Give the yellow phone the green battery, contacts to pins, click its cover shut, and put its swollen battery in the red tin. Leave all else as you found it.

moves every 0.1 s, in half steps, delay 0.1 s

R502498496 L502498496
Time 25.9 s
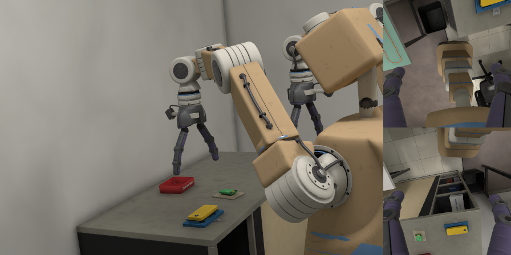C510 R566572584500600500433500425126t500426646i500574647e620504604 L494577573500600500567500575126t500575646i500426647e521517517

R502494496 L502494496
R502484496e485496510 L502486496e497488501
R501472498e477486517 L500472496e497474501
R499460497e477476517 L500458496e498466504
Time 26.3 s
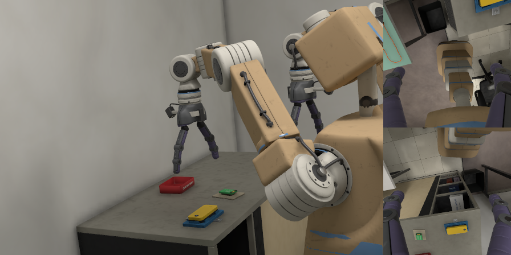C510 R566570584500600500433499425126t500426646i500574647e619504605 L494575573500600500567500575126t500575646i500426647e521516517

R500450496e482468508 L502450496e503464506
R502444496e488458498 L502444496e504458502
R502446496e494454494 L503446495e500456500
R502452496e495456497 L503452495e499458502
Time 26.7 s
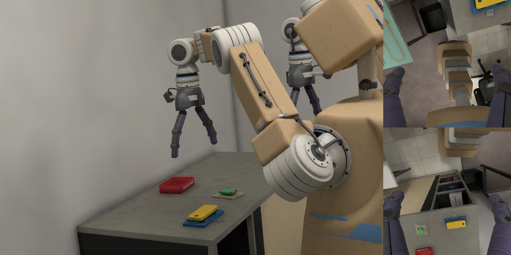C510 R566559584500600500433499425126t500426646i500574647e616497607 L494565573500600500567500575126t500575646i500426647e522507517

R500454496e496456500 L502454496e498458504
R499452497e496456498 L501452498e499458502
R501454498e496456500 L501454498e497458501
R502452496e498456499 L502452496e497456501
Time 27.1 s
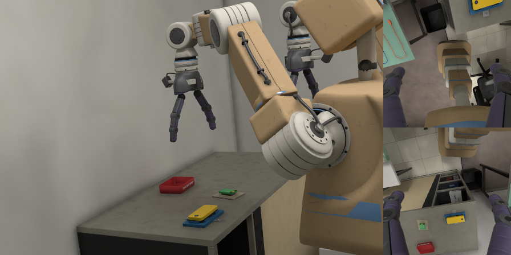C510 R566550584500600500433500425126t500426646i500574647e616487607 L494555573500600500567500575126t500575646i500426647e522497516

R502450496e498454499 L502450496e499456502
R502450496e496454498 L502448496e499456502
R502452496e496454498 L502450496e498458504
R500452496e496454500 L500450496500500500500e498458504
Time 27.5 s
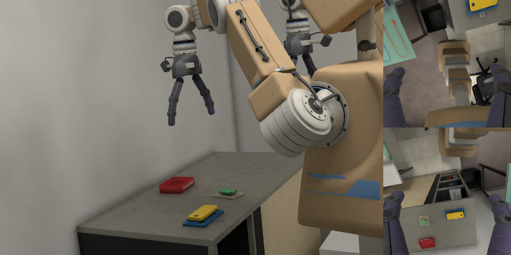C510 R566540584500600500433500425126t500426646i500574647e616477607 L494545573500600500567500575126t500575646i500426647e522487516

R499458497e495458504 L500458496e496460503
R501466498e495464509 L500466496e495462502
R502480496e496480507 L502482496e494480503
hold
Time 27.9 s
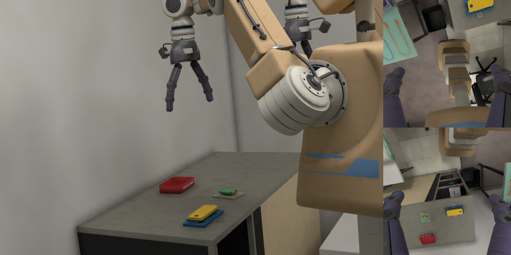C510 R566532585500600500433500425126t500426646i500574647e616468607 L494537573500600500567500575126t500575646i500426647e522478516

hold
hold
hold
hold
hold
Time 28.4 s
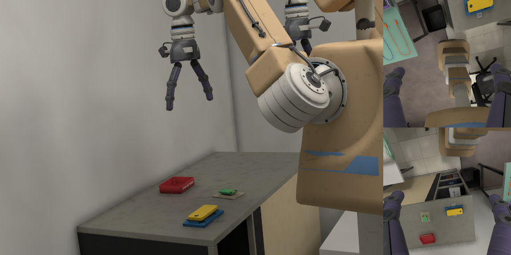C510 R566532584500600500433500425126t500426646i500574647e615467608 L494537573500600500567500575126t500575646i500426647e521476516

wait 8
B501500502
B502499511
B505498524
B508497537
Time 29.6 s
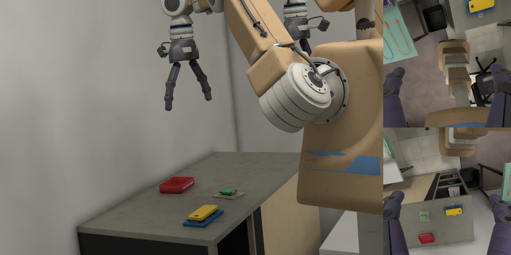C510 R564532584500600500435499424126t500426646i500574647e614467608 L493537572500600500565500576126t500575646i500426647e521477516

L499498497 B510496549
B512496559
B514495568
B516495574
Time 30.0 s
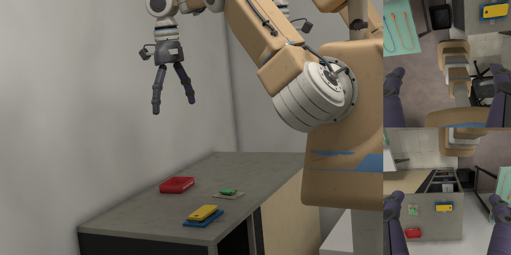C510 R554532584500600500445499416126t500426646i500574647e599467614 L485537563500600500555500584126t500575646i500426647e520477510

B516495577
B517495579
B516494576
B515495573
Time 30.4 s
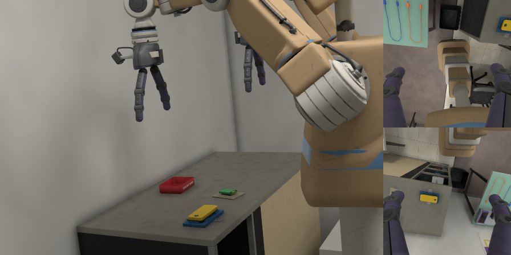C510 R534532580500600500468500405126t500426646i500574647e574467620 L472537542500600500533500595126t500575646i500426647e520476501

B514495566
B512496556
B509497546
B507497534
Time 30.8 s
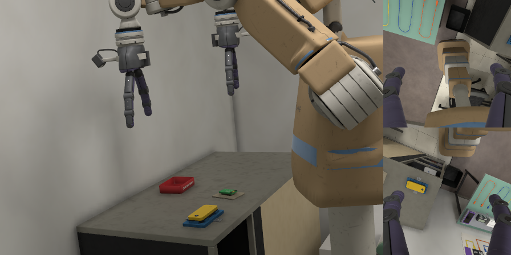C510 R522532574500600500484500401126t500426646i500574647e551467621 L467537527500600500516500599126t500575646i500426647e521476493

B504498521
hold
hold
hold
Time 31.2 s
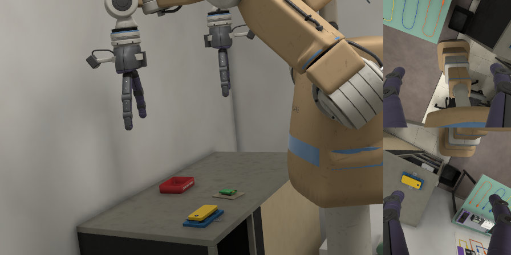C510 R517532571500600500491500400126t500426646i500574647e543467620 L466537520500600500509500600126t500575646i500426647e522476490

hold
hold
R498514508500494500500t500508500i500492500e499504511
R494530519500488500500t500512500i500488500e501506523 L504498497
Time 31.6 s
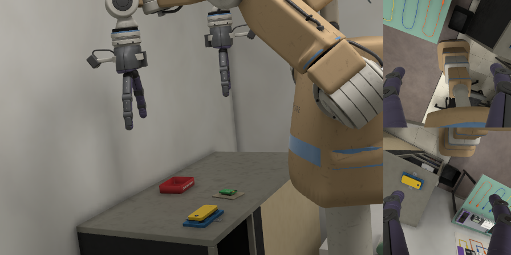C510 R517532571500600500491500400126t500426646i500573647e543467620 L466537520500600500509500600126t500575646i500426647e522476490

R489550533500480500500t500511500i500489500e501510535
R483566543500472500500t500509499i500490499e490522543
R481578551500466500500t500506500i500489500e477534547
R478586556500464500500t500505500i500489500e471542548
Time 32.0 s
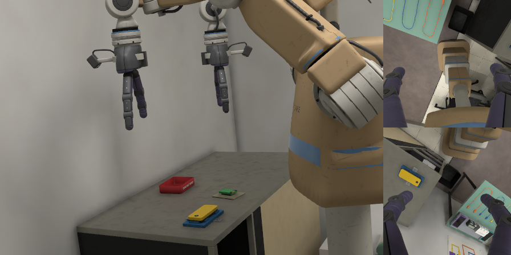C510 R514544579501600500508500400102t500440646i500559647e543470626 L466537520500600500510500600126t500575646i500426647e522476490

R475590557499464502500t500506500i500488500
R476590555499464502500t500507500i500489497
R478590556501464503500t500508500i500489493
R477590558502462501500t500508500i500488488
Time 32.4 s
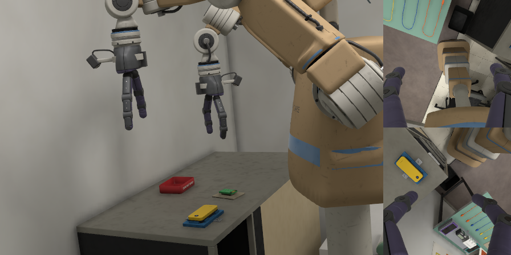C510 R508564592501600499534499406080t500448646i500544645e537479637 L466537520500600500510500600126t500575646i500426647e522476490

R477588558502462501500t500508498i500495493
R475590557501464503500t500508495i500496494
R475592557501464503500t500508491i500499497
R474592559501462503500t500504494
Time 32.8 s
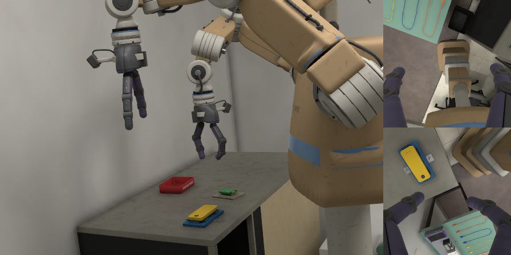C510 R503581603501600499555499416062t500457644i500536636e532491644 L466537520500600500510500600126t500575646i500426647e522476490

R475588557501462503500t500504494
R475588557503464504500t500503496e487572527
R477582554503466504500e492574527
R480574548501470503500t500501503i500495499e496568523
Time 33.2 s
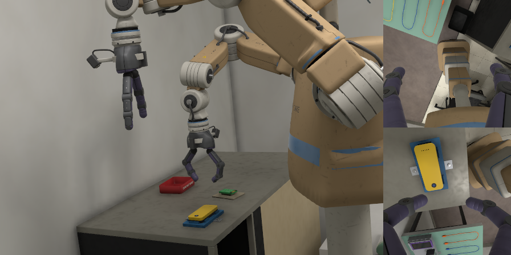C510 R497603617501600500577499437054t500464635i500534634e529505651 L466537520500600500510500600126t500575646i500426647e522476490

R482564541501474503500t500498502i500501500e498560517
R488554530501480503500t500501499i500499500
R491540516t500501496i500502500
R498528504502496501500i500501500
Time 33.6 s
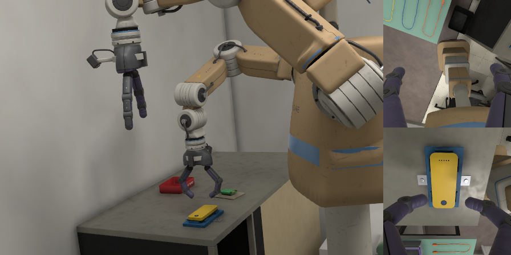C510 R494617625501600499587499451052t500464636i500533634e528518654 L466537520500600500510500600126t500575646i500426647e522476490

R501514498
hold
hold
hold
hold
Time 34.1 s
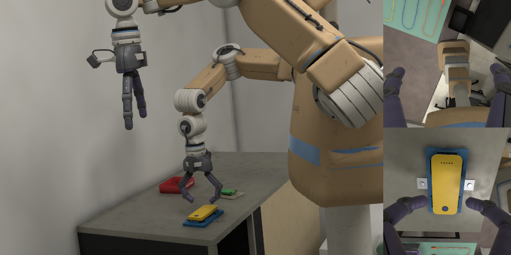C510 R493620625501600500588499452052t500465633i500534634e527520654 L466537520500600500510500600126t500575646i500426647e522476490

R502496496
R501494494
R501492494
hold
R504496497
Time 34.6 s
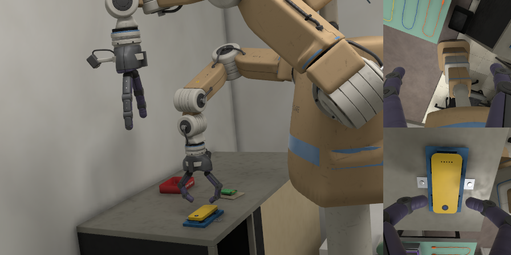C510 R493619625500600500587500452052t500465633i500534634e527520654 L466537520500600500510500600126t500575646i500426647e522476490

hold
hold
R502508501
R503524506501498503500
R505536507
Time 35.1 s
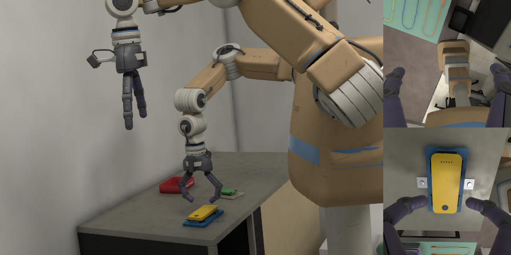C510 R493620625500600500587500452052t500465633i500534634e527520654 L466537520500600500510500600126t500575646i500426647e522476490

R506540506e497536501
R504532502500498500500e496536498
R503524499
R504512497
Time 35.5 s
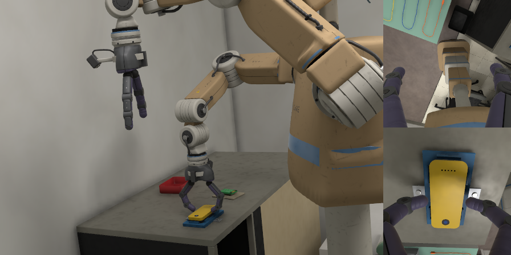C510 R493628627500600500588500453053t500465633i500534634e527527655 L466537520500600500510500600126t500575646i500426647e522476490

hold
hold
Rt500501499i500498497
Rt500511497i500488497
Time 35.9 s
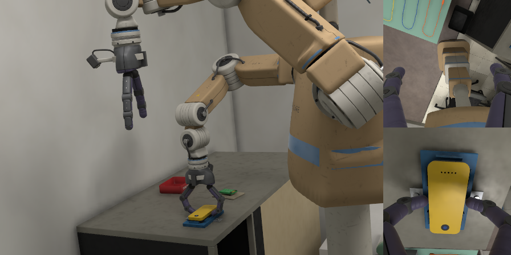C510 R494630627500600500588500453053t500465633i500534634e527528655 L466537520500600500510500600126t500575646i500426647e522476490

Rt500511497
Rt500506499i500490499
Rt500503497i500493496
Rt500511493i500481490
Rt500519490i500473484
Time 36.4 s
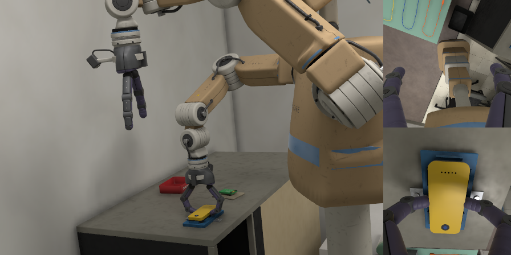C510 R494630627500600500588500453044t500469633i500529632e527528655 L466537520500600500510500600126t500575646i500426647e522476490

R501496498i500473484
Rt500521490i500470484
hold
hold
R502492496
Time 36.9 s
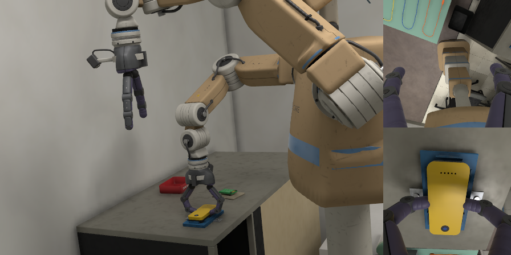C510 R494630627500600500588500453041t500470631i500528630e527528655 L466537520500600500510500600126t500575646i500426647e522476490

R502488496
R502482496
R502476496
R504476497
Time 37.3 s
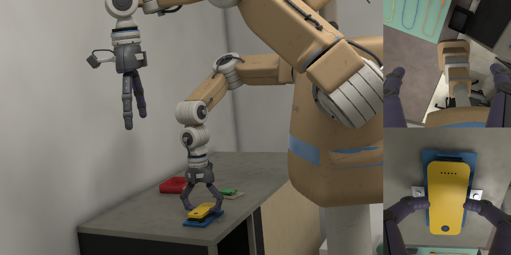C510 R493628626499600500588501453041t500470630i500528630e527527655 L466537520500600500510500600126t500575646i500426647e522476490

R503474499
R503472499
R503474499
R502484496
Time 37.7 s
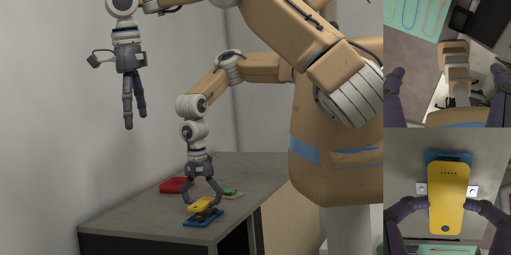C510 R494624627499600500588501453041t500470630i500528630e528525656 L466537520500600500510500600126t500575646i500426647e522476490

R504492497
hold
hold
R488496505
R470496513
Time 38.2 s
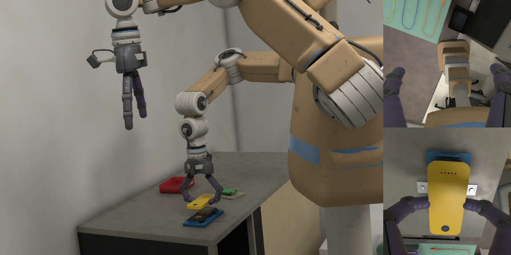C510 R494622627500600500588500453041t500470630i500528630e529524656 L466537520500600500510500600126t500575646i500426647e522476490

R451498523
R437498532
R428498536
R431502535
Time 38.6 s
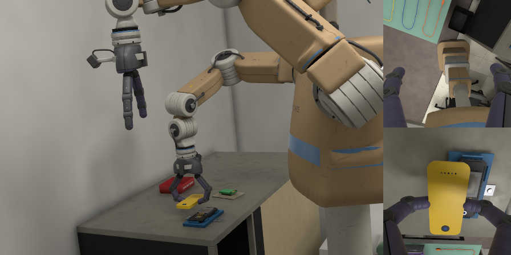C510 R484622632500600500588500453041t500470630i500528630e525524652 L466537520500600500510500600126t500575646i500426647e522476490

R442516530
R456530522
R476538510
R494538503
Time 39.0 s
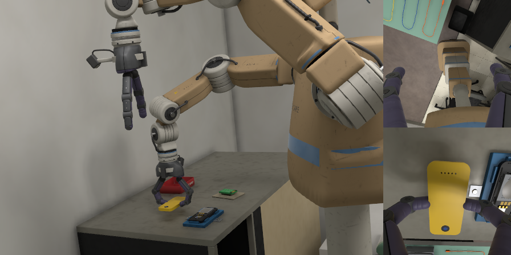C510 R471626638501600500588499453041t500470630i500528630e518529644 L466537520500600500510500600126t500575646i500426647e522476490

R503530499
R504520497
hold
Rt500516494i500476489
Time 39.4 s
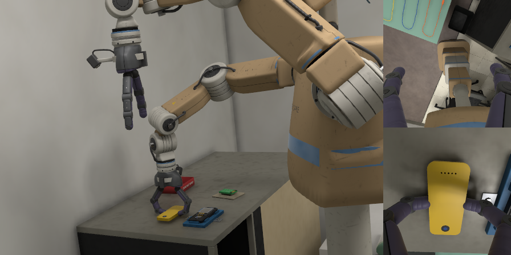C510 R469633639500600500588500453041t500470630i500528630e517534642 L466537520500600500510500600126t500575646i500426647e522476490

R502496496t500505498i500491497
Rt500499500i500500501
Rt500497499i500503500
Rt500496502i500504501
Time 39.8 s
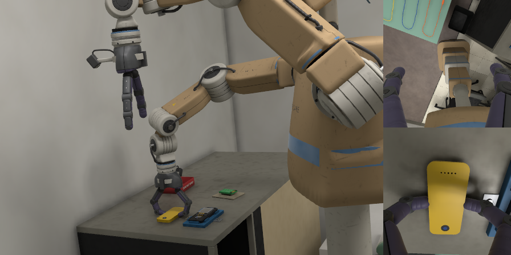C510 R469634639500600500588500453043t500469631i500529631e517534641 L466537520500600500510500600126t500575646i500426647e522476490

Rt500496503i500506503
hold
Ri500503502
Ri500502502
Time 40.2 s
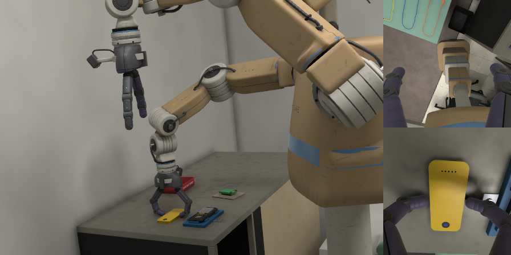C510 R469634639499600500588501453052t500465633i500533633e517534642 L466537520500600500510500600126t500575646i500426647e522476490

Rt500500501
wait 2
R505482498t500505497i500496497
R509462496
R528444486i500495497
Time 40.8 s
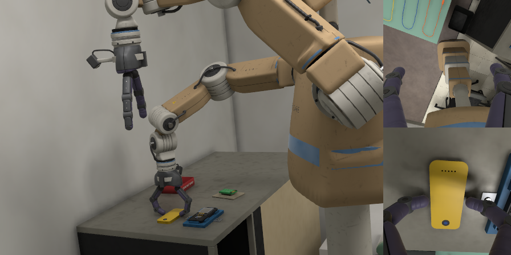C510 R469631639499600500588501453048t500468632i500533633e517533642 L466537520500600500510500600126t500575646i500426647e522476490

R554438477i500496499
R576450469i500496500
R587470466
R582484467t500506498i500488496
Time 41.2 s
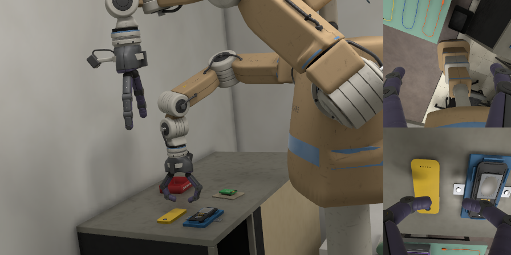C510 R481621634499600501588502453041t500470630i500528631e524525651 L466537520500600500510500600126t500575646i500426647e522476490

R568492471t500502500i500499500
R551496478t500506498i500493497
R536496483t500500501i500505502
R522496489499500497500
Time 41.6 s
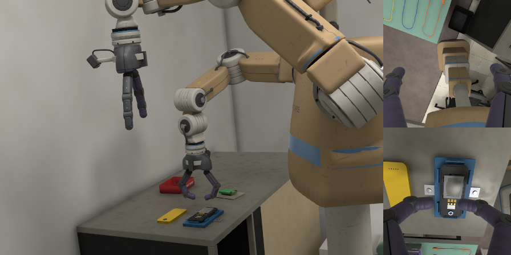C510 R493620630499600501588501453030t500475629i500521629e531524658 L466537520500600500510500600126t500575646i500426647e522476490

Rt500498501
hold
hold
R503512499
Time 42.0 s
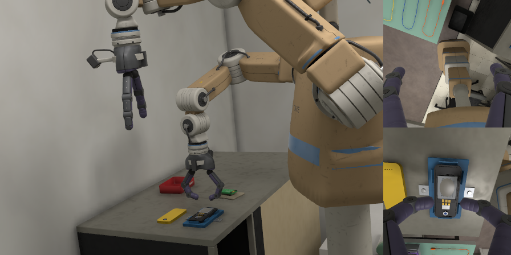C510 R495620629500600500588500453036t500474630i500526631e531524658 L466537520500600500510500600126t500575646i500426647e522476490

R503526499
R503534499
R501530498500500500500
R503524499
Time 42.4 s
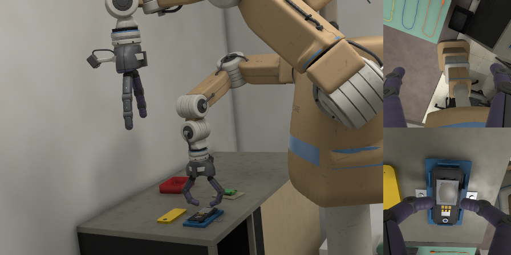C510 R495625629500600500588500453036t500474630i500526631e531527658 L466537520500600500510500600126t500575646i500426647e522476490

R504516497
hold
R502500496
hold
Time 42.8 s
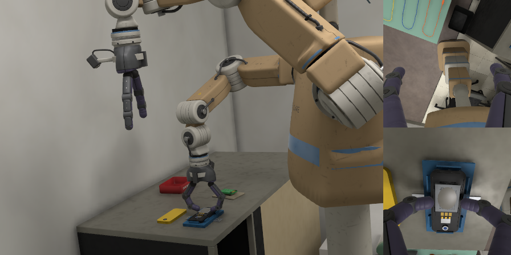C510 R495629629500600500588500453036t500474630i500526631e530530657 L466537520500600500510500600126t500575646i500426647e522476490

Rt500507500i500495500
hold
Ri500495500
Rt500498500i500499500
Rt500500499i500496498
Rt500501498i500494497
R503498499
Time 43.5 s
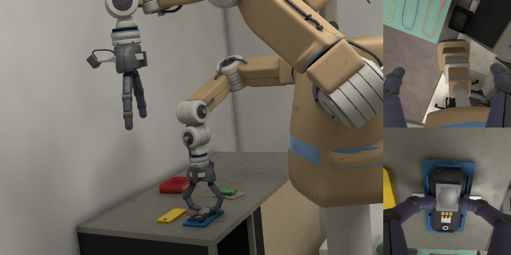C510 R495629629500600500588500453029t500477630i500522631e530530657 L466537520500600500510500600126t500575646i500426647e522476490

Rt500503499
Rt500504499i500495499
hold
Rt500505498i500493498
R504490497
R504478497t500506498i500492497
R500466509
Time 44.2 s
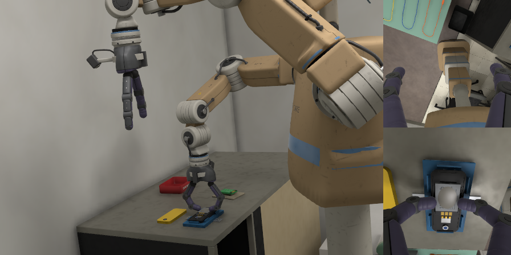C510 R495629629500600500588500453028t500477630i500522631e530529657 L466537520500600500510500600126t500575646i500426647e522476490

R496458532
R494462561
R490476586
R489494594
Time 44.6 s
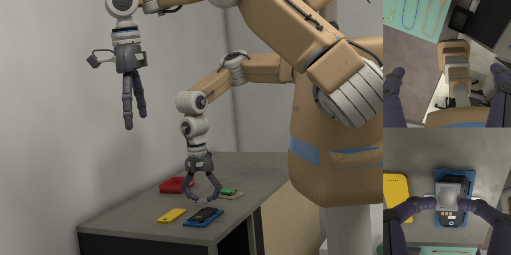C510 R494622636500600500588500453028t500478630i500522631e534526660 L466537520500600500510500600126t500575646i500426647e522476490

R489504594
R492514580
R494524561
R496532541
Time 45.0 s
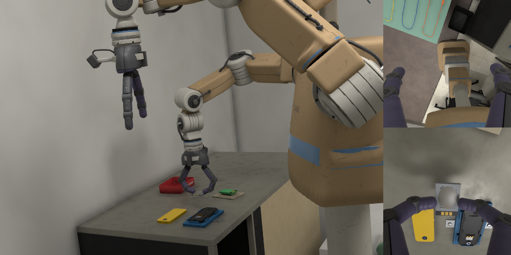C510 R491623656501600499588499453028t500478630i500522631e538527663 L466537520500600500510500600126t500575646i500426647e522476490

R499538522
R501534507
R502524501
R504514497
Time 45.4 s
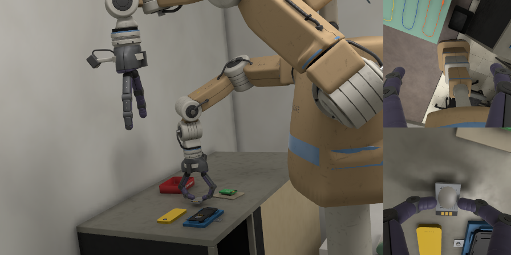C510 R490631662501600500588499453028t500478630i500522631e536531662 L466537520500600500510500600126t500575646i500426647e522476489

hold
Rt500503499i500496499
Rt500501500i500499500
Rt500498500i500502500
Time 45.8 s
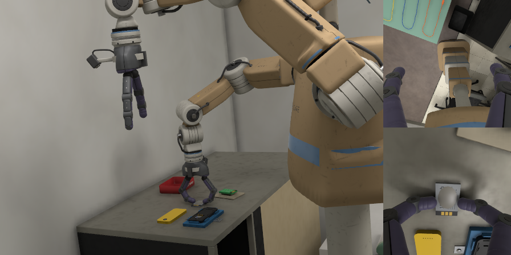C510 R490633662500600500588500453028t500478630i500522631e536532662 L466537520500600500510500600126t500575646i500426647e522476490

Rt500495500i500504500
Rt500495500i500505500
hold
hold
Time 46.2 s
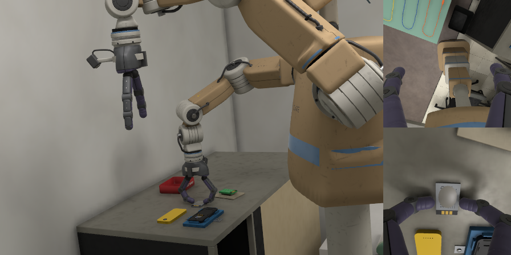C510 R490633662500600500588500453033t500475630i500524631e536532662 L466537520500600500510500600126t500575646i500426647e522476490

hold
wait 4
R502478496t500498500i500502500e492484498
R505460498500496500500e501474503
R516446504503478499500e515474510
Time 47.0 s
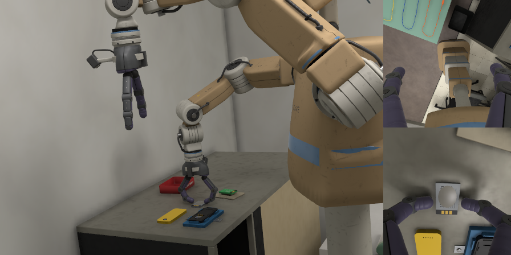C510 R490632662500600500588500453038t500472630i500527631e536531662 L466537520500600500510500600126t500575646i500426647e522476490

R531444510504460497500e527480517
R540454515506444497500
R547470519506434497500
R548482520507430499500
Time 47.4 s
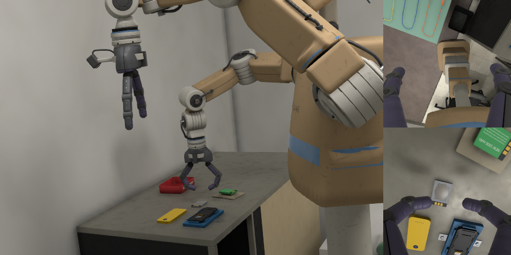C510 R494622664500600502596500472041t500471630i500529631e542526666 L466537520500600500510500600126t500575646i500426647e522476490

R548488520507432499500
R548490520506430501500
R548494520508430502500
R545496518508436502500
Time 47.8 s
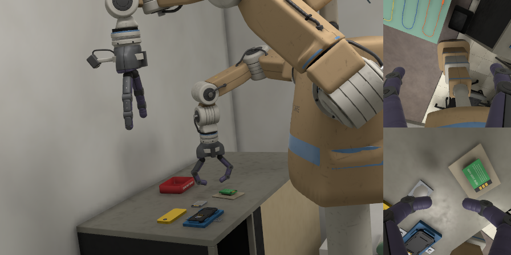C510 R505619670498600508596500528041t500471630i500529631e554524671 L466537520500600500510500600126t500575646i500426647e522476490

R541496516505440503500
R536496513504448502500
R530496512504458502500
R523496508504470502500
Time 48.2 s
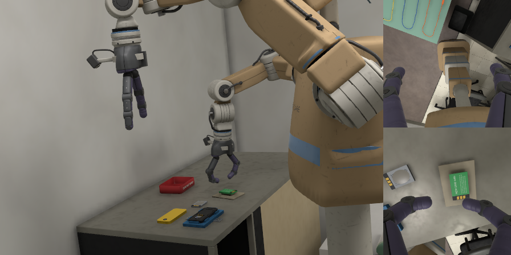C510 R513619674491599510575500566041t500471630i500529631e567527674 L466537520500600500510500600126t500575646i500426647e522476490

R518496505501478503500
hold
R505496498500496500500
R501496498
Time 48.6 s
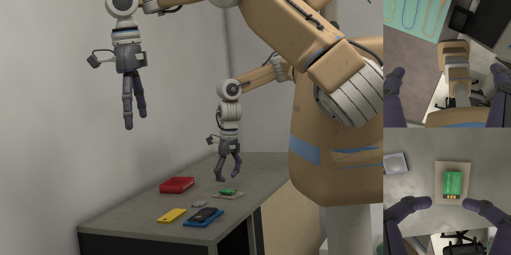C510 R516619675488599509563500578041t500471630i500529631e573529675 L466537520500600500510500600126t500575646i500426647e522476490

hold
R501498498
R503508504
R500518509
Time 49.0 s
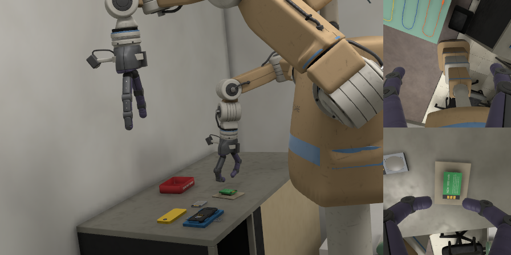C510 R516619676488599509562500578041t500471630i500529631e573529675 L466537520500600500510500600126t500575646i500426647e522476490

R498528512502502501500
R497534514e481508497
R499530511502500501500e485512499 Le500510509
R500524504e490510497
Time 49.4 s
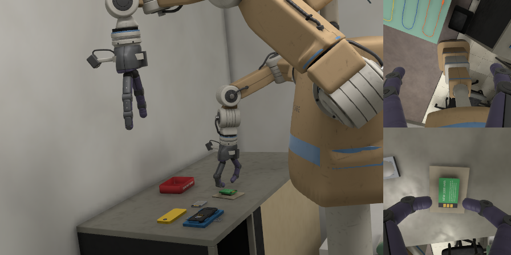C510 R515625679489599510563499577041t500471630i500529631e570530675 L466537520500600500510500600126t500575646i500426647e522477490

R501518498
R502512496
R502506496
hold
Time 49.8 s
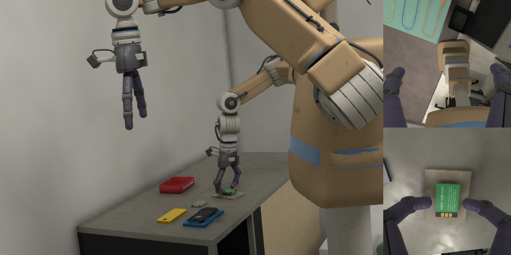C510 R515630679489599510563499578041t500471630i500529631e569531674 L466537520500600500510500600126t500575646i500426647e522477490

hold
Rt500507500i500494500
Rt500512500i500488500
Rt500507500i500493500
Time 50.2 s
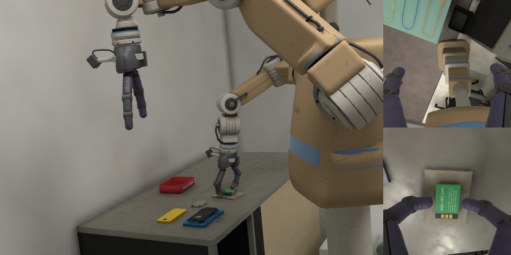C510 R515631679488599510563499578036t500474630i500526631e569531674 L466537520500600500510500600126t500575646i500426647e522477490

Rt500501499i500497498
Rt500501498i500496497
hold
Rt500503499i500496499
Rt500504498i500495498
Rt500505498i500494498
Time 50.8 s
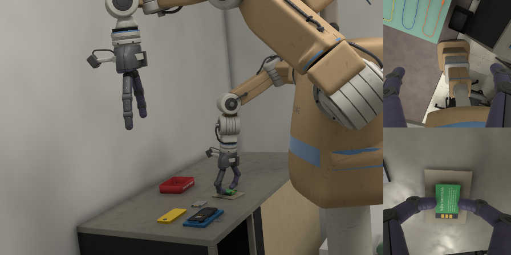C510 R515631679488599510563499578028t500478630i500522630e569531674 L466537520500600500510500600126t500575646i500426647e522477490

R503494499i500493497
R503486499t500505498i500492497
R502474496
R498458487500506500500
R493448476500516500500
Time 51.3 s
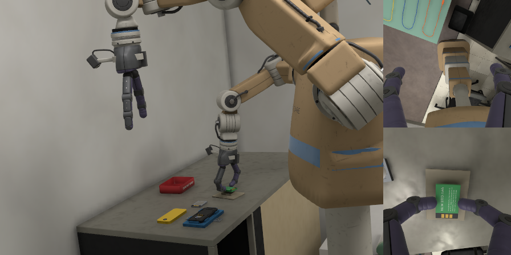C510 R515628680489599510563499578028t500478630i500522630e570531675 L466537520500600500510500600126t500575646i500426647e522477490

R486452456500534500500
R476462436500550500500
R468476421501562498500
R467486411501568498500
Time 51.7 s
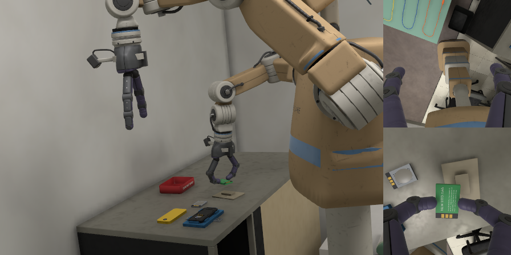C510 R511619670491599513582500557028t500478630i500522630e566529674 L466537520500600500510500600126t500575646i500426647e522477490

R466494408500570500500
R468496409500570500500
R468496409500572500500e397484446
R467496411500570500500e403478440
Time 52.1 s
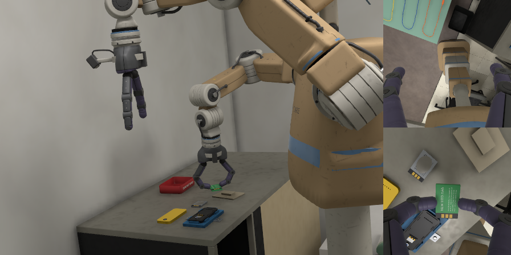C510 R504618653498599516599500517028t500478630i500522630e546527668 L466537520500600500510500600126t500575646i500426647e522477490

R468496416500568500500e414482437
R473498421500562500500e430490441
R477506435499552502500e445496447
R482512449499540502500
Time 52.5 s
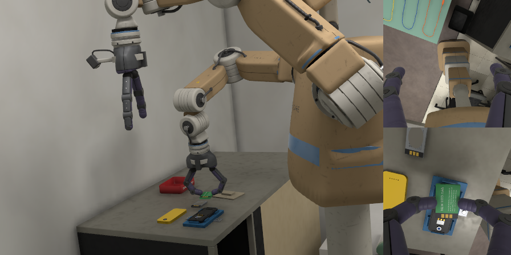C510 R497619634506599515594500465028t500478630i500522630e528523655 L466537520500600500510500600126t500575646i500426647e522476490

R492520473500522500500
R500522488
R503514499
hold
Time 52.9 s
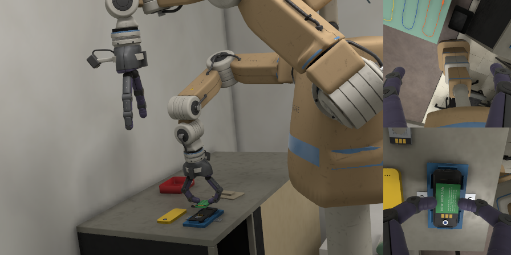C510 R495623629508599514588499452028t500478630i500522630e522525649 L466537520500600500510500600126t500575646i500426647e522476490

R504498497
hold
hold
hold
R501506498497500501500
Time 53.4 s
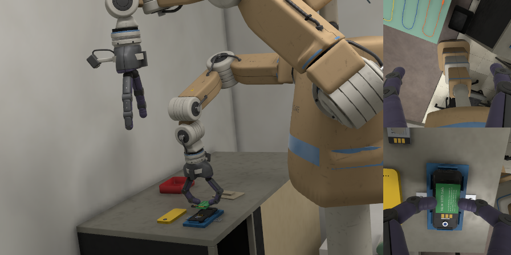C510 R495624629508599514588500452028t500478630i500522630e522525649 L466537520500600500510500600126t500575646i500426647e522476490

R502516501496502503500
R502518501
R503514499499500502500
R502510496
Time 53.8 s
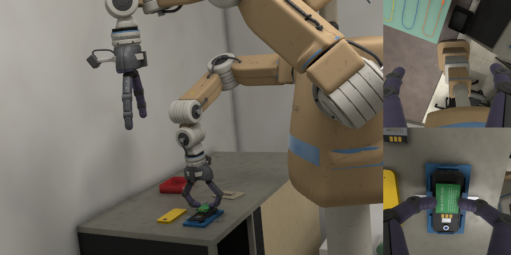C510 R495627630507599512588499452028t500478630i500522630e523527650 L466537520500600500510500600126t500575646i500426647e522476490

R502506496
hold
R503498499
R503498499
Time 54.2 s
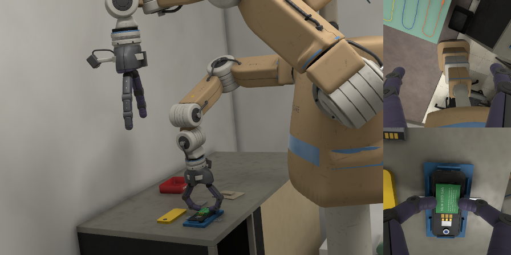C510 R495629630507599512588500452028t500478630i500522630e523529650 L466537520500600500510500600126t500575646i500426647e522476490

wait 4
R504498497
hold
hold
Rt500503499i500496499
Rt500501500i500499500
Rt500498500i500502500
Rt500496500i500504500
hold
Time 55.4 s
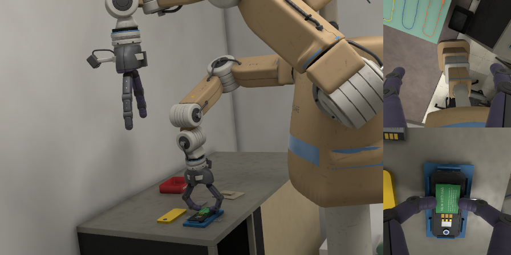C510 R495629630507599512588500452028t500478630i500522630e523529650 L466537520500600500510500600126t500575646i500426647e522476490

Rt500497500
hold
hold
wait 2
R501480498t500492503i500508504
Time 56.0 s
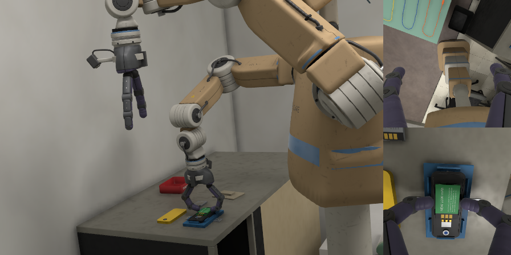C510 R495629630507599512588500452036t500473630i500526630e523529650 L466537520500600500510500600126t500575646i500426647e522476490

R496464500
R472456510496500503500t500493503i500507503
R446460519493500505500
R426474528490500506500
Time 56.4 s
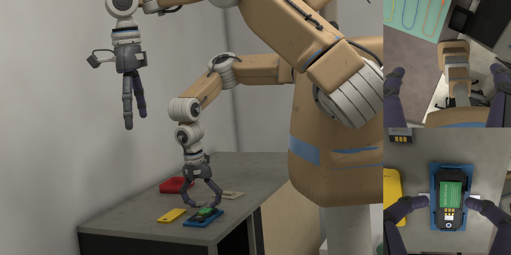C510 R494625630506599511588500452049t500467633i500533634e524526651 L466537520500600500510500600126t500575646i500426647e522476490

R418490528490498506500
R427496526492498507500
R441496520492498507500
R460498515
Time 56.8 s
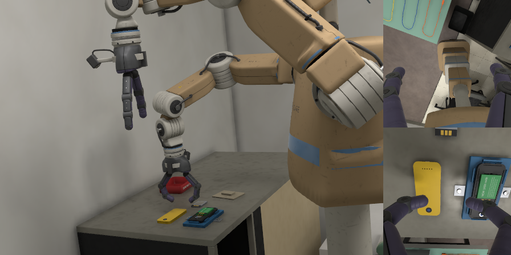C510 R478621636503600504588499453053t500465634i500534634e521526647 L466537520500600500510500600126t500575646i500426647e522476490

R475500509498500504500
R487498502
hold
hold
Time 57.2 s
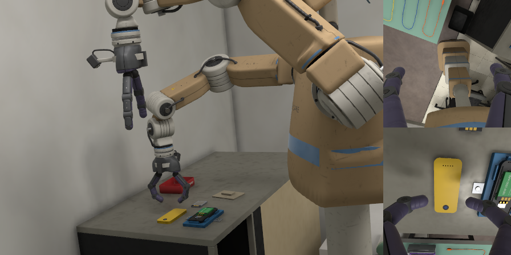C510 R469621639501600500588500453053t500465634i500534634e518527644 L466537520500600500510500600126t500575646i500426647e522476490

hold
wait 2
R506498497
hold
hold
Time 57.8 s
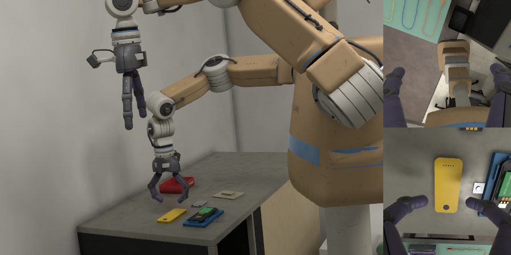C510 R469621639500600500588500453053t500465634i500534634e518527644 L466537520500600500510500600126t500575646i500426647e522476490

hold
R504514497
R502532496
R502542496499498502500
R502538496
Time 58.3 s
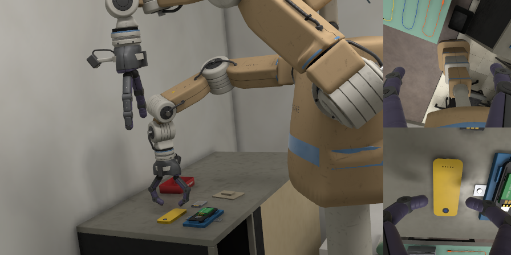C510 R469624639500600500588500453053t500465634i500534634e517529643 L466537520500600500510500600126t500575646i500426647e522476490

R504530497
R504520497
R504510497
hold
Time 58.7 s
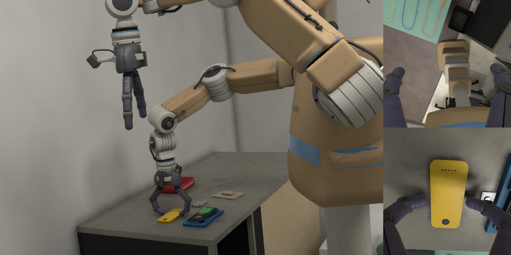C510 R469632639500600500589500454053t500465634i500534634e517534642 L466537520500600500510500600126t500575646i500426647e522476490

hold
Rt500507496i500495496
Rt500513496i500488496
Rt500511497i500489497
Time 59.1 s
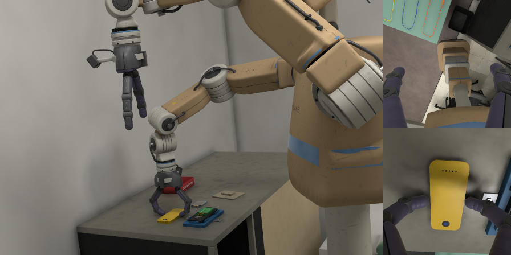C510 R469633639500600500589500454046t500469632i500532632e517535642 L466537520500600500510500600126t500575646i500426647e522476490

Rt500495502i500502500
Rt500496501i500498499
Rt500498501i500498499
Rt500501499i500495498
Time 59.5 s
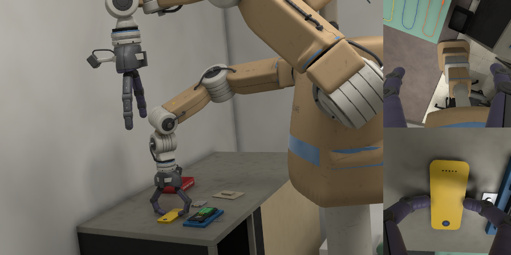C510 R469633639499600500589500454044t500469632i500530631e517535642 L466537520500600500510500600126t500575646i500426647e522476490

Rt500503497
Rt500503497
hold
Rt500505499i500494499
R504496497
R504486497i500493498
R505476496t500506498i500491497
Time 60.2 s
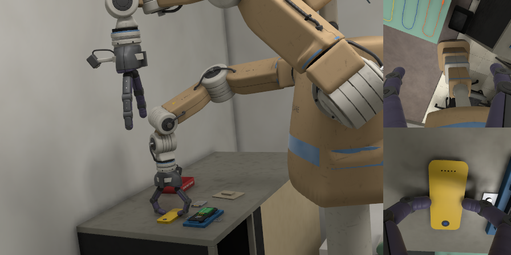C510 R469633639500600500589500454041t500470630i500528631e517535642 L466537520500600500510500600126t500575646i500426647e522476490

R507460495t500506498i500490496e500472504
R516450491
R541452479
R564464467
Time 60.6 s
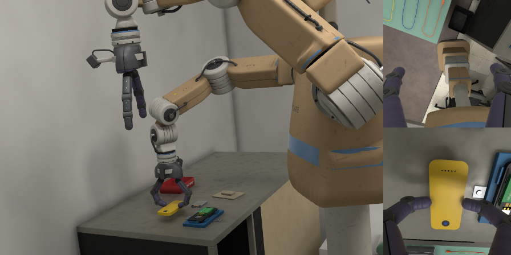C510 R471625638499600500589501454041t500470631i500528631e519529645 L466537520500600500510500600126t500575646i500426647e522476490

R578478458
R580490457
R574496461499502497500
R562500466
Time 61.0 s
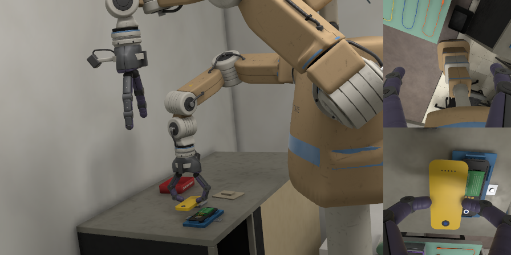C510 R484621631499600500589501454041t500470631i500528631e526525654 L466537520500600500510500600126t500575646i500426647e522476490

R543504476
R526508487
R513506493
hold
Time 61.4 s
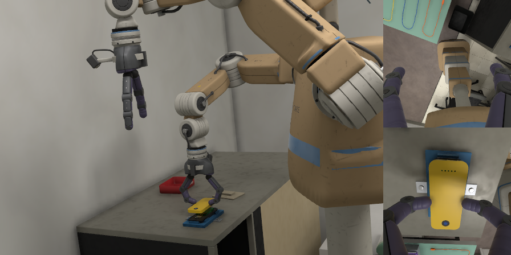C510 R494623626500600500588500453041t500470631i500528631e529526657 L466537520500600500510500600126t500575646i500426647e522476490

hold
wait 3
R501496498
hold
hold
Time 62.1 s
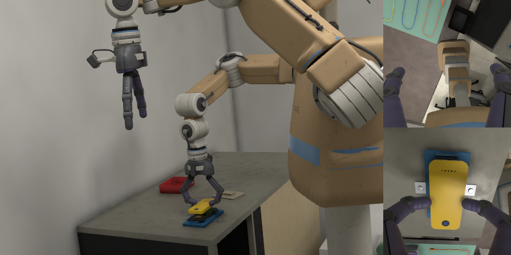C510 R494623626500600500588500453041t500470631i500528631e529527656 L466537520500600500510500600126t500575646i500426647e522476490

hold
R501506498
R500516500502500501500
R501518498
R502514496
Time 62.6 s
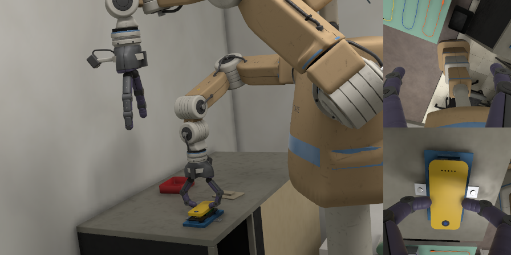C510 R494625626500600500588500453041t500470631i500528631e529528656 L466537520500600500510500600126t500575646i500426647e522476490

R502510496
R503508499
Rt500506499i500489495
hold
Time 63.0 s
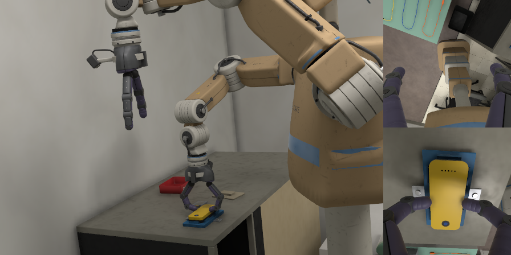C510 R493628626500600500588500453041t500470630i500528630e528529656 L466537520500600500510500600126t500575646i500426647e522476490

hold
R501502498t500508498i500486494
Rt500514495i500478489
R502506496t500520492i500470482
R504508497
R504510497
R504514497
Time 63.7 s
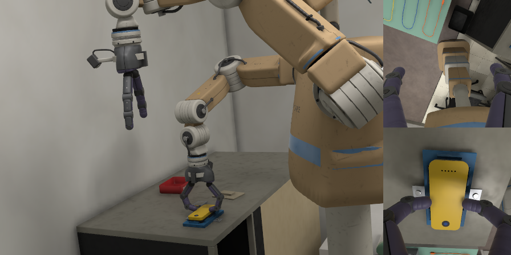C510 R493628626499600501588501453041t500470630i500528630e528530656 L466537520500600500510500600126t500575646i500426647e522476490

Rt500521490i500470485
hold
hold
R504508497t500511496i500483494
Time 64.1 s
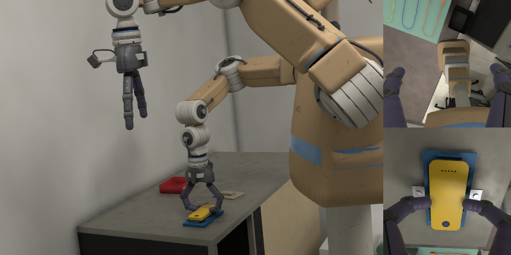C510 R493629627499600501588501453041t500471630i500528629e528530656 L466537520500600500510500600126t500575646i500426647e522477490

R504504497t500499500i500499500e494496494
R504498497t500497500i500501500
R504494497t500495502i500504502
R504492497t500495503i500505504
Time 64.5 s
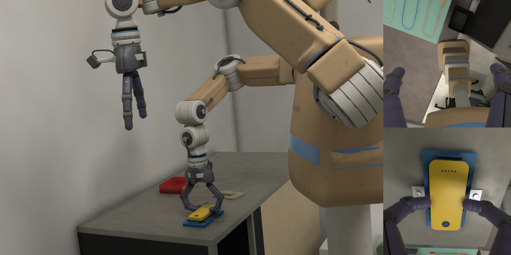C510 R493629627500600500588500453043t500469630i500529629e528529655 L466537520500600500510500600126t500575646i500426647e522477490

Rt500497503
hold
R502496496i500501501
Ri500501501
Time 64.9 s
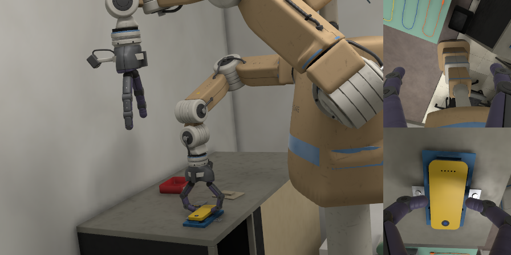C510 R494628626500600500588501453052t500465633i500534633e528529655 L466537520500600500510500600126t500575646i500426647e522476490

hold
R503494499t500505497i500495497
R503482499t500506498i500492498
R502468501t500504497i500496497
R499462522506500497500t500503499i500493498
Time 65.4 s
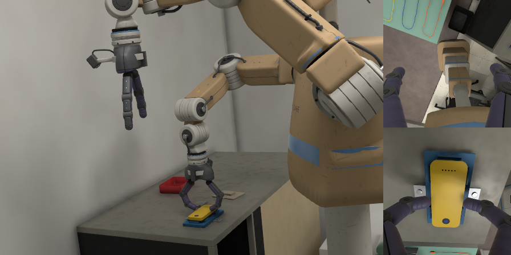C510 R493626627500600500588501453043t500470631i500529632e528528656 L466537520500600500510500600126t500575646i500426647e522476490

R495466550514500492500t500511494i500483491
R490478577519500490500t500499501i500498499
R488490589522500489500t500497501i500506502
R489496587522500489500
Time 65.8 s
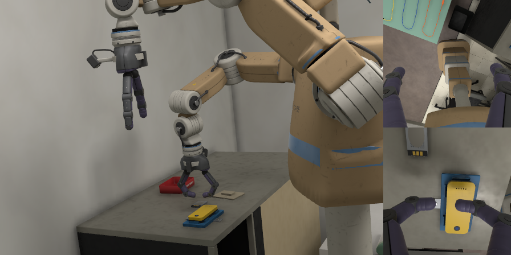C510 R492621639505599510588500453029t500474629i500520627e528524655 L466537520500600500510500600126t500575646i500426647e522476490

R492498582520500488500
R494498565516500491500
R494498552515500494500i500501500
R498502533511500497500
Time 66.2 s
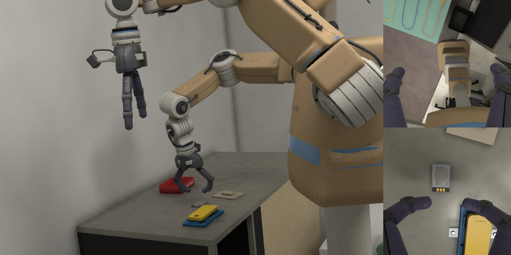C510 R489621656512597522588499453042t500470630i500529631e525525652 L466537520500600500510500600126t500575646i500426647e522476490

R501506519508500498500
R502504508
R502500501
hold
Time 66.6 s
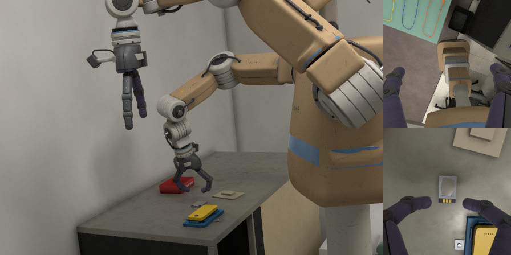C510 R489622660514596526588500453042t500470630i500529631e523526650 L466537520500600500510500600126t500575646i500426647e522476490

hold
R508514502
R511530508500498500500
R512540511
R511538508
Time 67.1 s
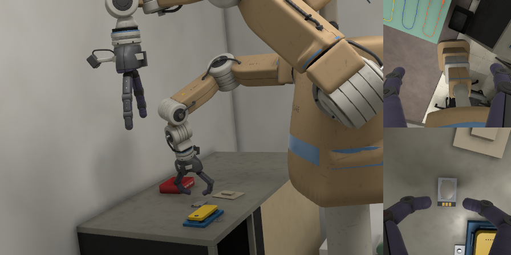C510 R490626661514595526588500453042t500470630i500529631e523528650 L466537520500600500510500600126t500575646i500426647e522476490

R509530505502498501500
R504518500
R504508497
R504500497
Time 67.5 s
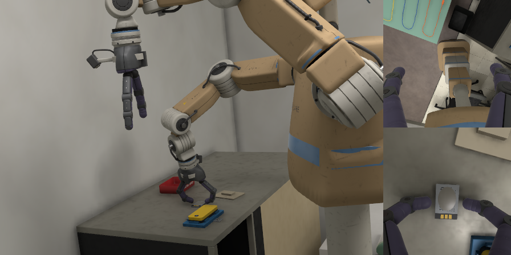C510 R491633663514595527589500454042t500470630i500529631e523533650 L466537520500600500510500600126t500575646i500426647e522476490

hold
Rt500507500i500494500
Rt500513500i500488500
Ri500488500
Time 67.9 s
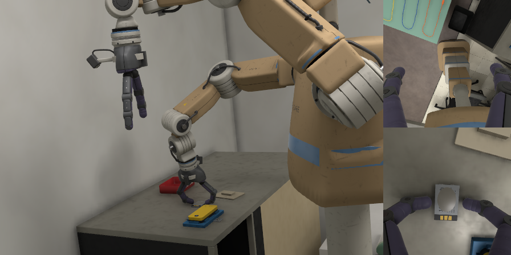C510 R491634663514595527589500454040t500472630i500528631e523533650 L466537520500600500510500600126t500575646i500426647e522476490

Rt500499499i500498498
Rt500500498i500496497
hold
Rt500503499i500495499
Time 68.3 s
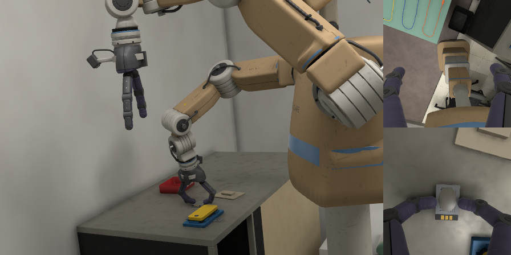C510 R491633663514595527589500454028t500477630i500522630e523533650 L466537520500600500510500600126t500575646i500426647e522476490

Ri500495499
Rt500502499i500497499
hold
Rt500502499
hold
R504486497
R503474499
R500456504500496500500e501472503
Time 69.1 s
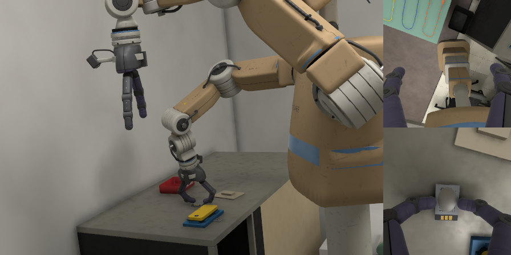C510 R491633663514595527589500454028t500477630i500522630e523532650 L466537520500600500510500600126t500575646i500426647e522476490

R496446511503488499500e501462503
R488444534505472498500
R479448559509456496500
R473462579512442495500e512490511
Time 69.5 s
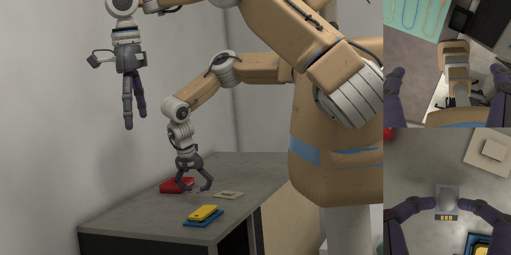C510 R489622669510595531595501468028t500477630i500522630e525525652 L466537520500600500510500600126t500575646i500426647e522476490

R471476587514436499500t500503499i500496499e522510523
R470486593516430500500e534524534
R470492593515430501500i500495498e543524537
R471494591516434504500t500504499i500494498e548526538
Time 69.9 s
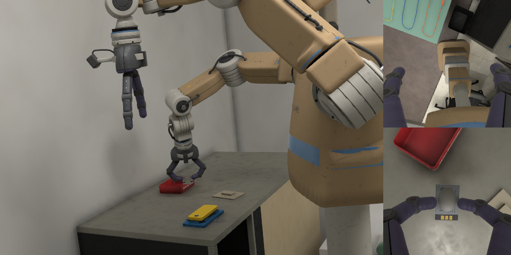C510 R482618685497592540600500508028t500478630i500522630e530525657 L466537520500600500510500600126t500575646i500426647e522476490

R474494581514440508500i500493497e546526532 Le494508506
R477496572512448507500t500505498i500492497e542520528
R483496557510456508500
R485494540506468506500
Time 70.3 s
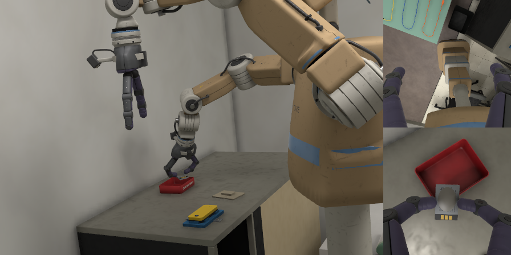C510 R476618703477587543587499549028t500477630i500522630e539530664 L466537520500600500509500600126t500575646i500426647e522476490

R492496527504478505500
R498496512503488504500i500493497
Rt500503498i500496498
Rt500502499
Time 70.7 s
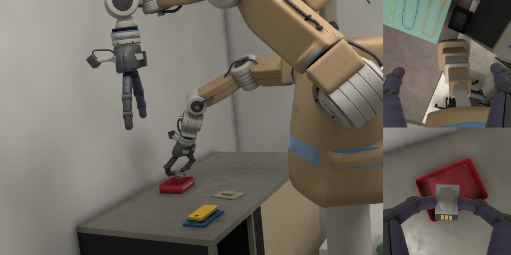C510 R473618710467585541577499563028t500478630i500522630e542531666 L466537520500600500510500600126t500575646i500426647e522476490

hold
hold
Ri500497499
R500500504
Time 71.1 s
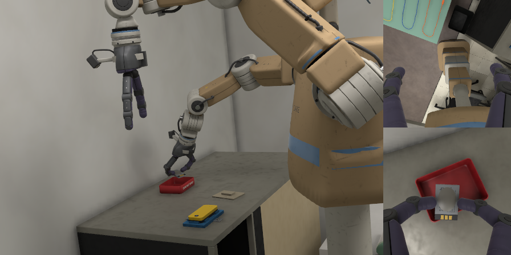C510 R473618710467585541577500564028t500477630i500522630e543531666 L466537520500600500510500600126t500575646i500426647e522476490

R495508518
R490520526
R489532528
R493536521t500504498i500495498
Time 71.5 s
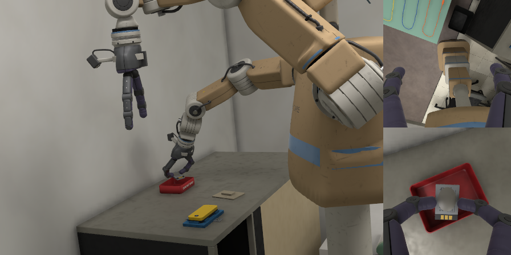C510 R471621715467585540577500563028t500477630i500522630e539534664 L466537520500600500510500600126t500575646i500426647e522476490

R498534508i500494498
R503530499t500505498
R505520496t500504498
R506510494t500503499i500496498
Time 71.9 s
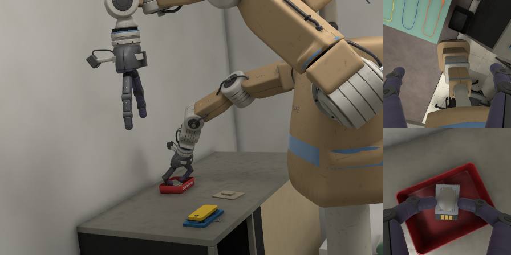C510 R470629717467585540577500564028t500478630i500522631e534542659 L466537520500600500510500600126t500575646i500426647e522476490

R506502494
hold
hold
hold
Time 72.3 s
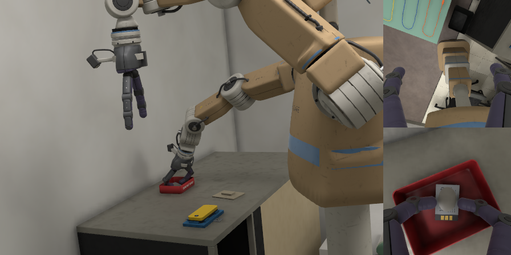C510 R470631717467585540577500564028t500478630i500522631e533544658 L466537520500600500510500600126t500575646i500426647e522476490

hold
hold
R506492494
hold
hold
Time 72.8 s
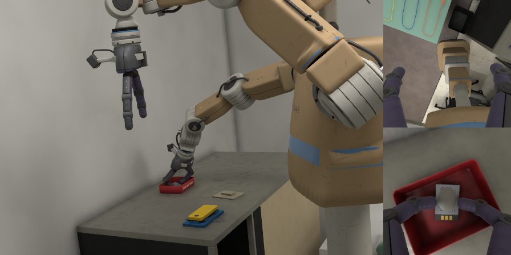C510 R470631717467585540577500564028t500478630i500522631e533544658 L466537520500600500510500600126t500575646i500426647e522476490

R507494495
hold
Rt500502499i500497499
R503494495500498500500t500501500i500499500
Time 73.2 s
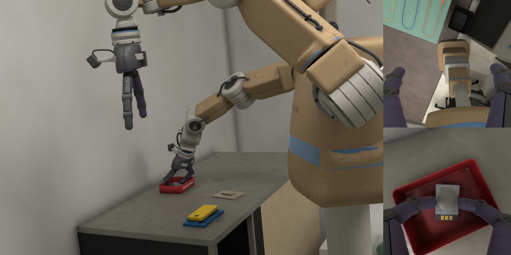C510 R470631717467585541577500563028t500478630i500522631e534544658 L466537520500600500510500600126t500575646i500426647e522476490

Rt500499500i500501500
Rt500496500i500503500
Ri500504500
hold
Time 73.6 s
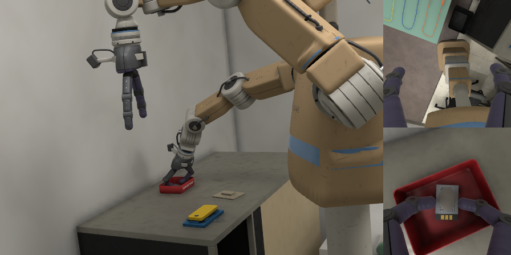C510 R470631717467585540577500564031t500475630i500523631e534544658 L466537520500600500510500600126t500575646i500426647e522476490

hold
Rt500499500
R506492494
R506478494
R506458494
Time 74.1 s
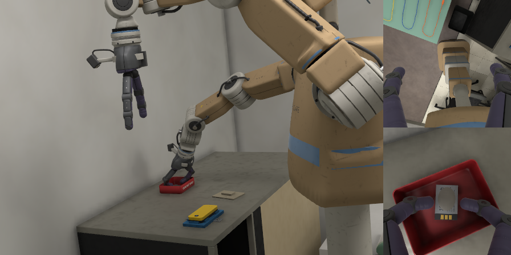C510 R470630717467585540577500564036t500473630i500526631e534543659 L466537520500600500510500600126t500575646i500426647e522476490

R510434490
R517418482
R520416477
R522426476
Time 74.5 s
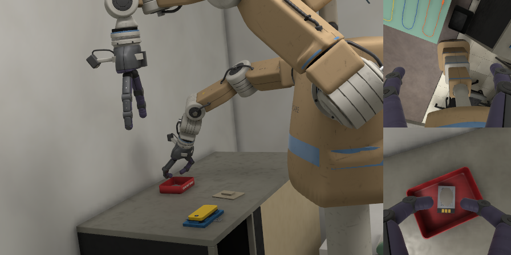C510 R471619716466585541577500564036t500473630i500526631e540533664 L466537520500600500510500600126t500575646i500426647e522476490

R518444480
R513460484
R508476490
hold
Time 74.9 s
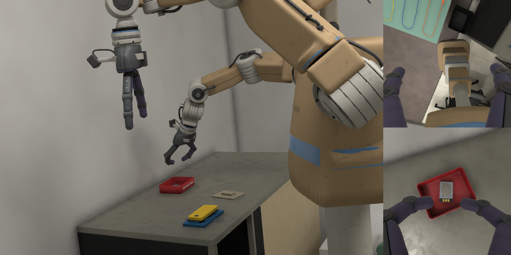C510 R474608712466585540577500564036t500473630i500526631e547526668 L466537520500600500510500600126t500575646i500426647e522476490

hold
hold
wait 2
R502498496
hold
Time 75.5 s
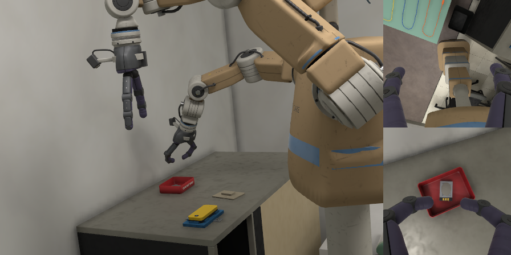C510 R475606712467585540577500564036t500473630i500526631e547525668 L466537520500600500510500600126t500575646i500426647e522476490

R502496496
hold
hold
hold
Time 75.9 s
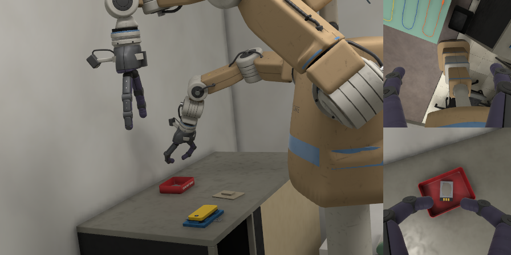C510 R474607712467585540577500564036t500473630i500526631e547526668 L466537520500600500510500600126t500575646i500426647e522476490

hold
hold
hold
hold
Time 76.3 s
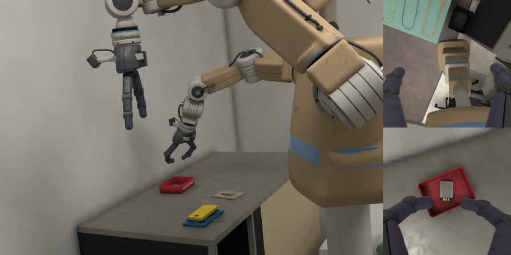C510 R474607712467585540577500564036t500473630i500526631e547526668 L466537520500600500510500600126t500575646i500426647e522476490

done
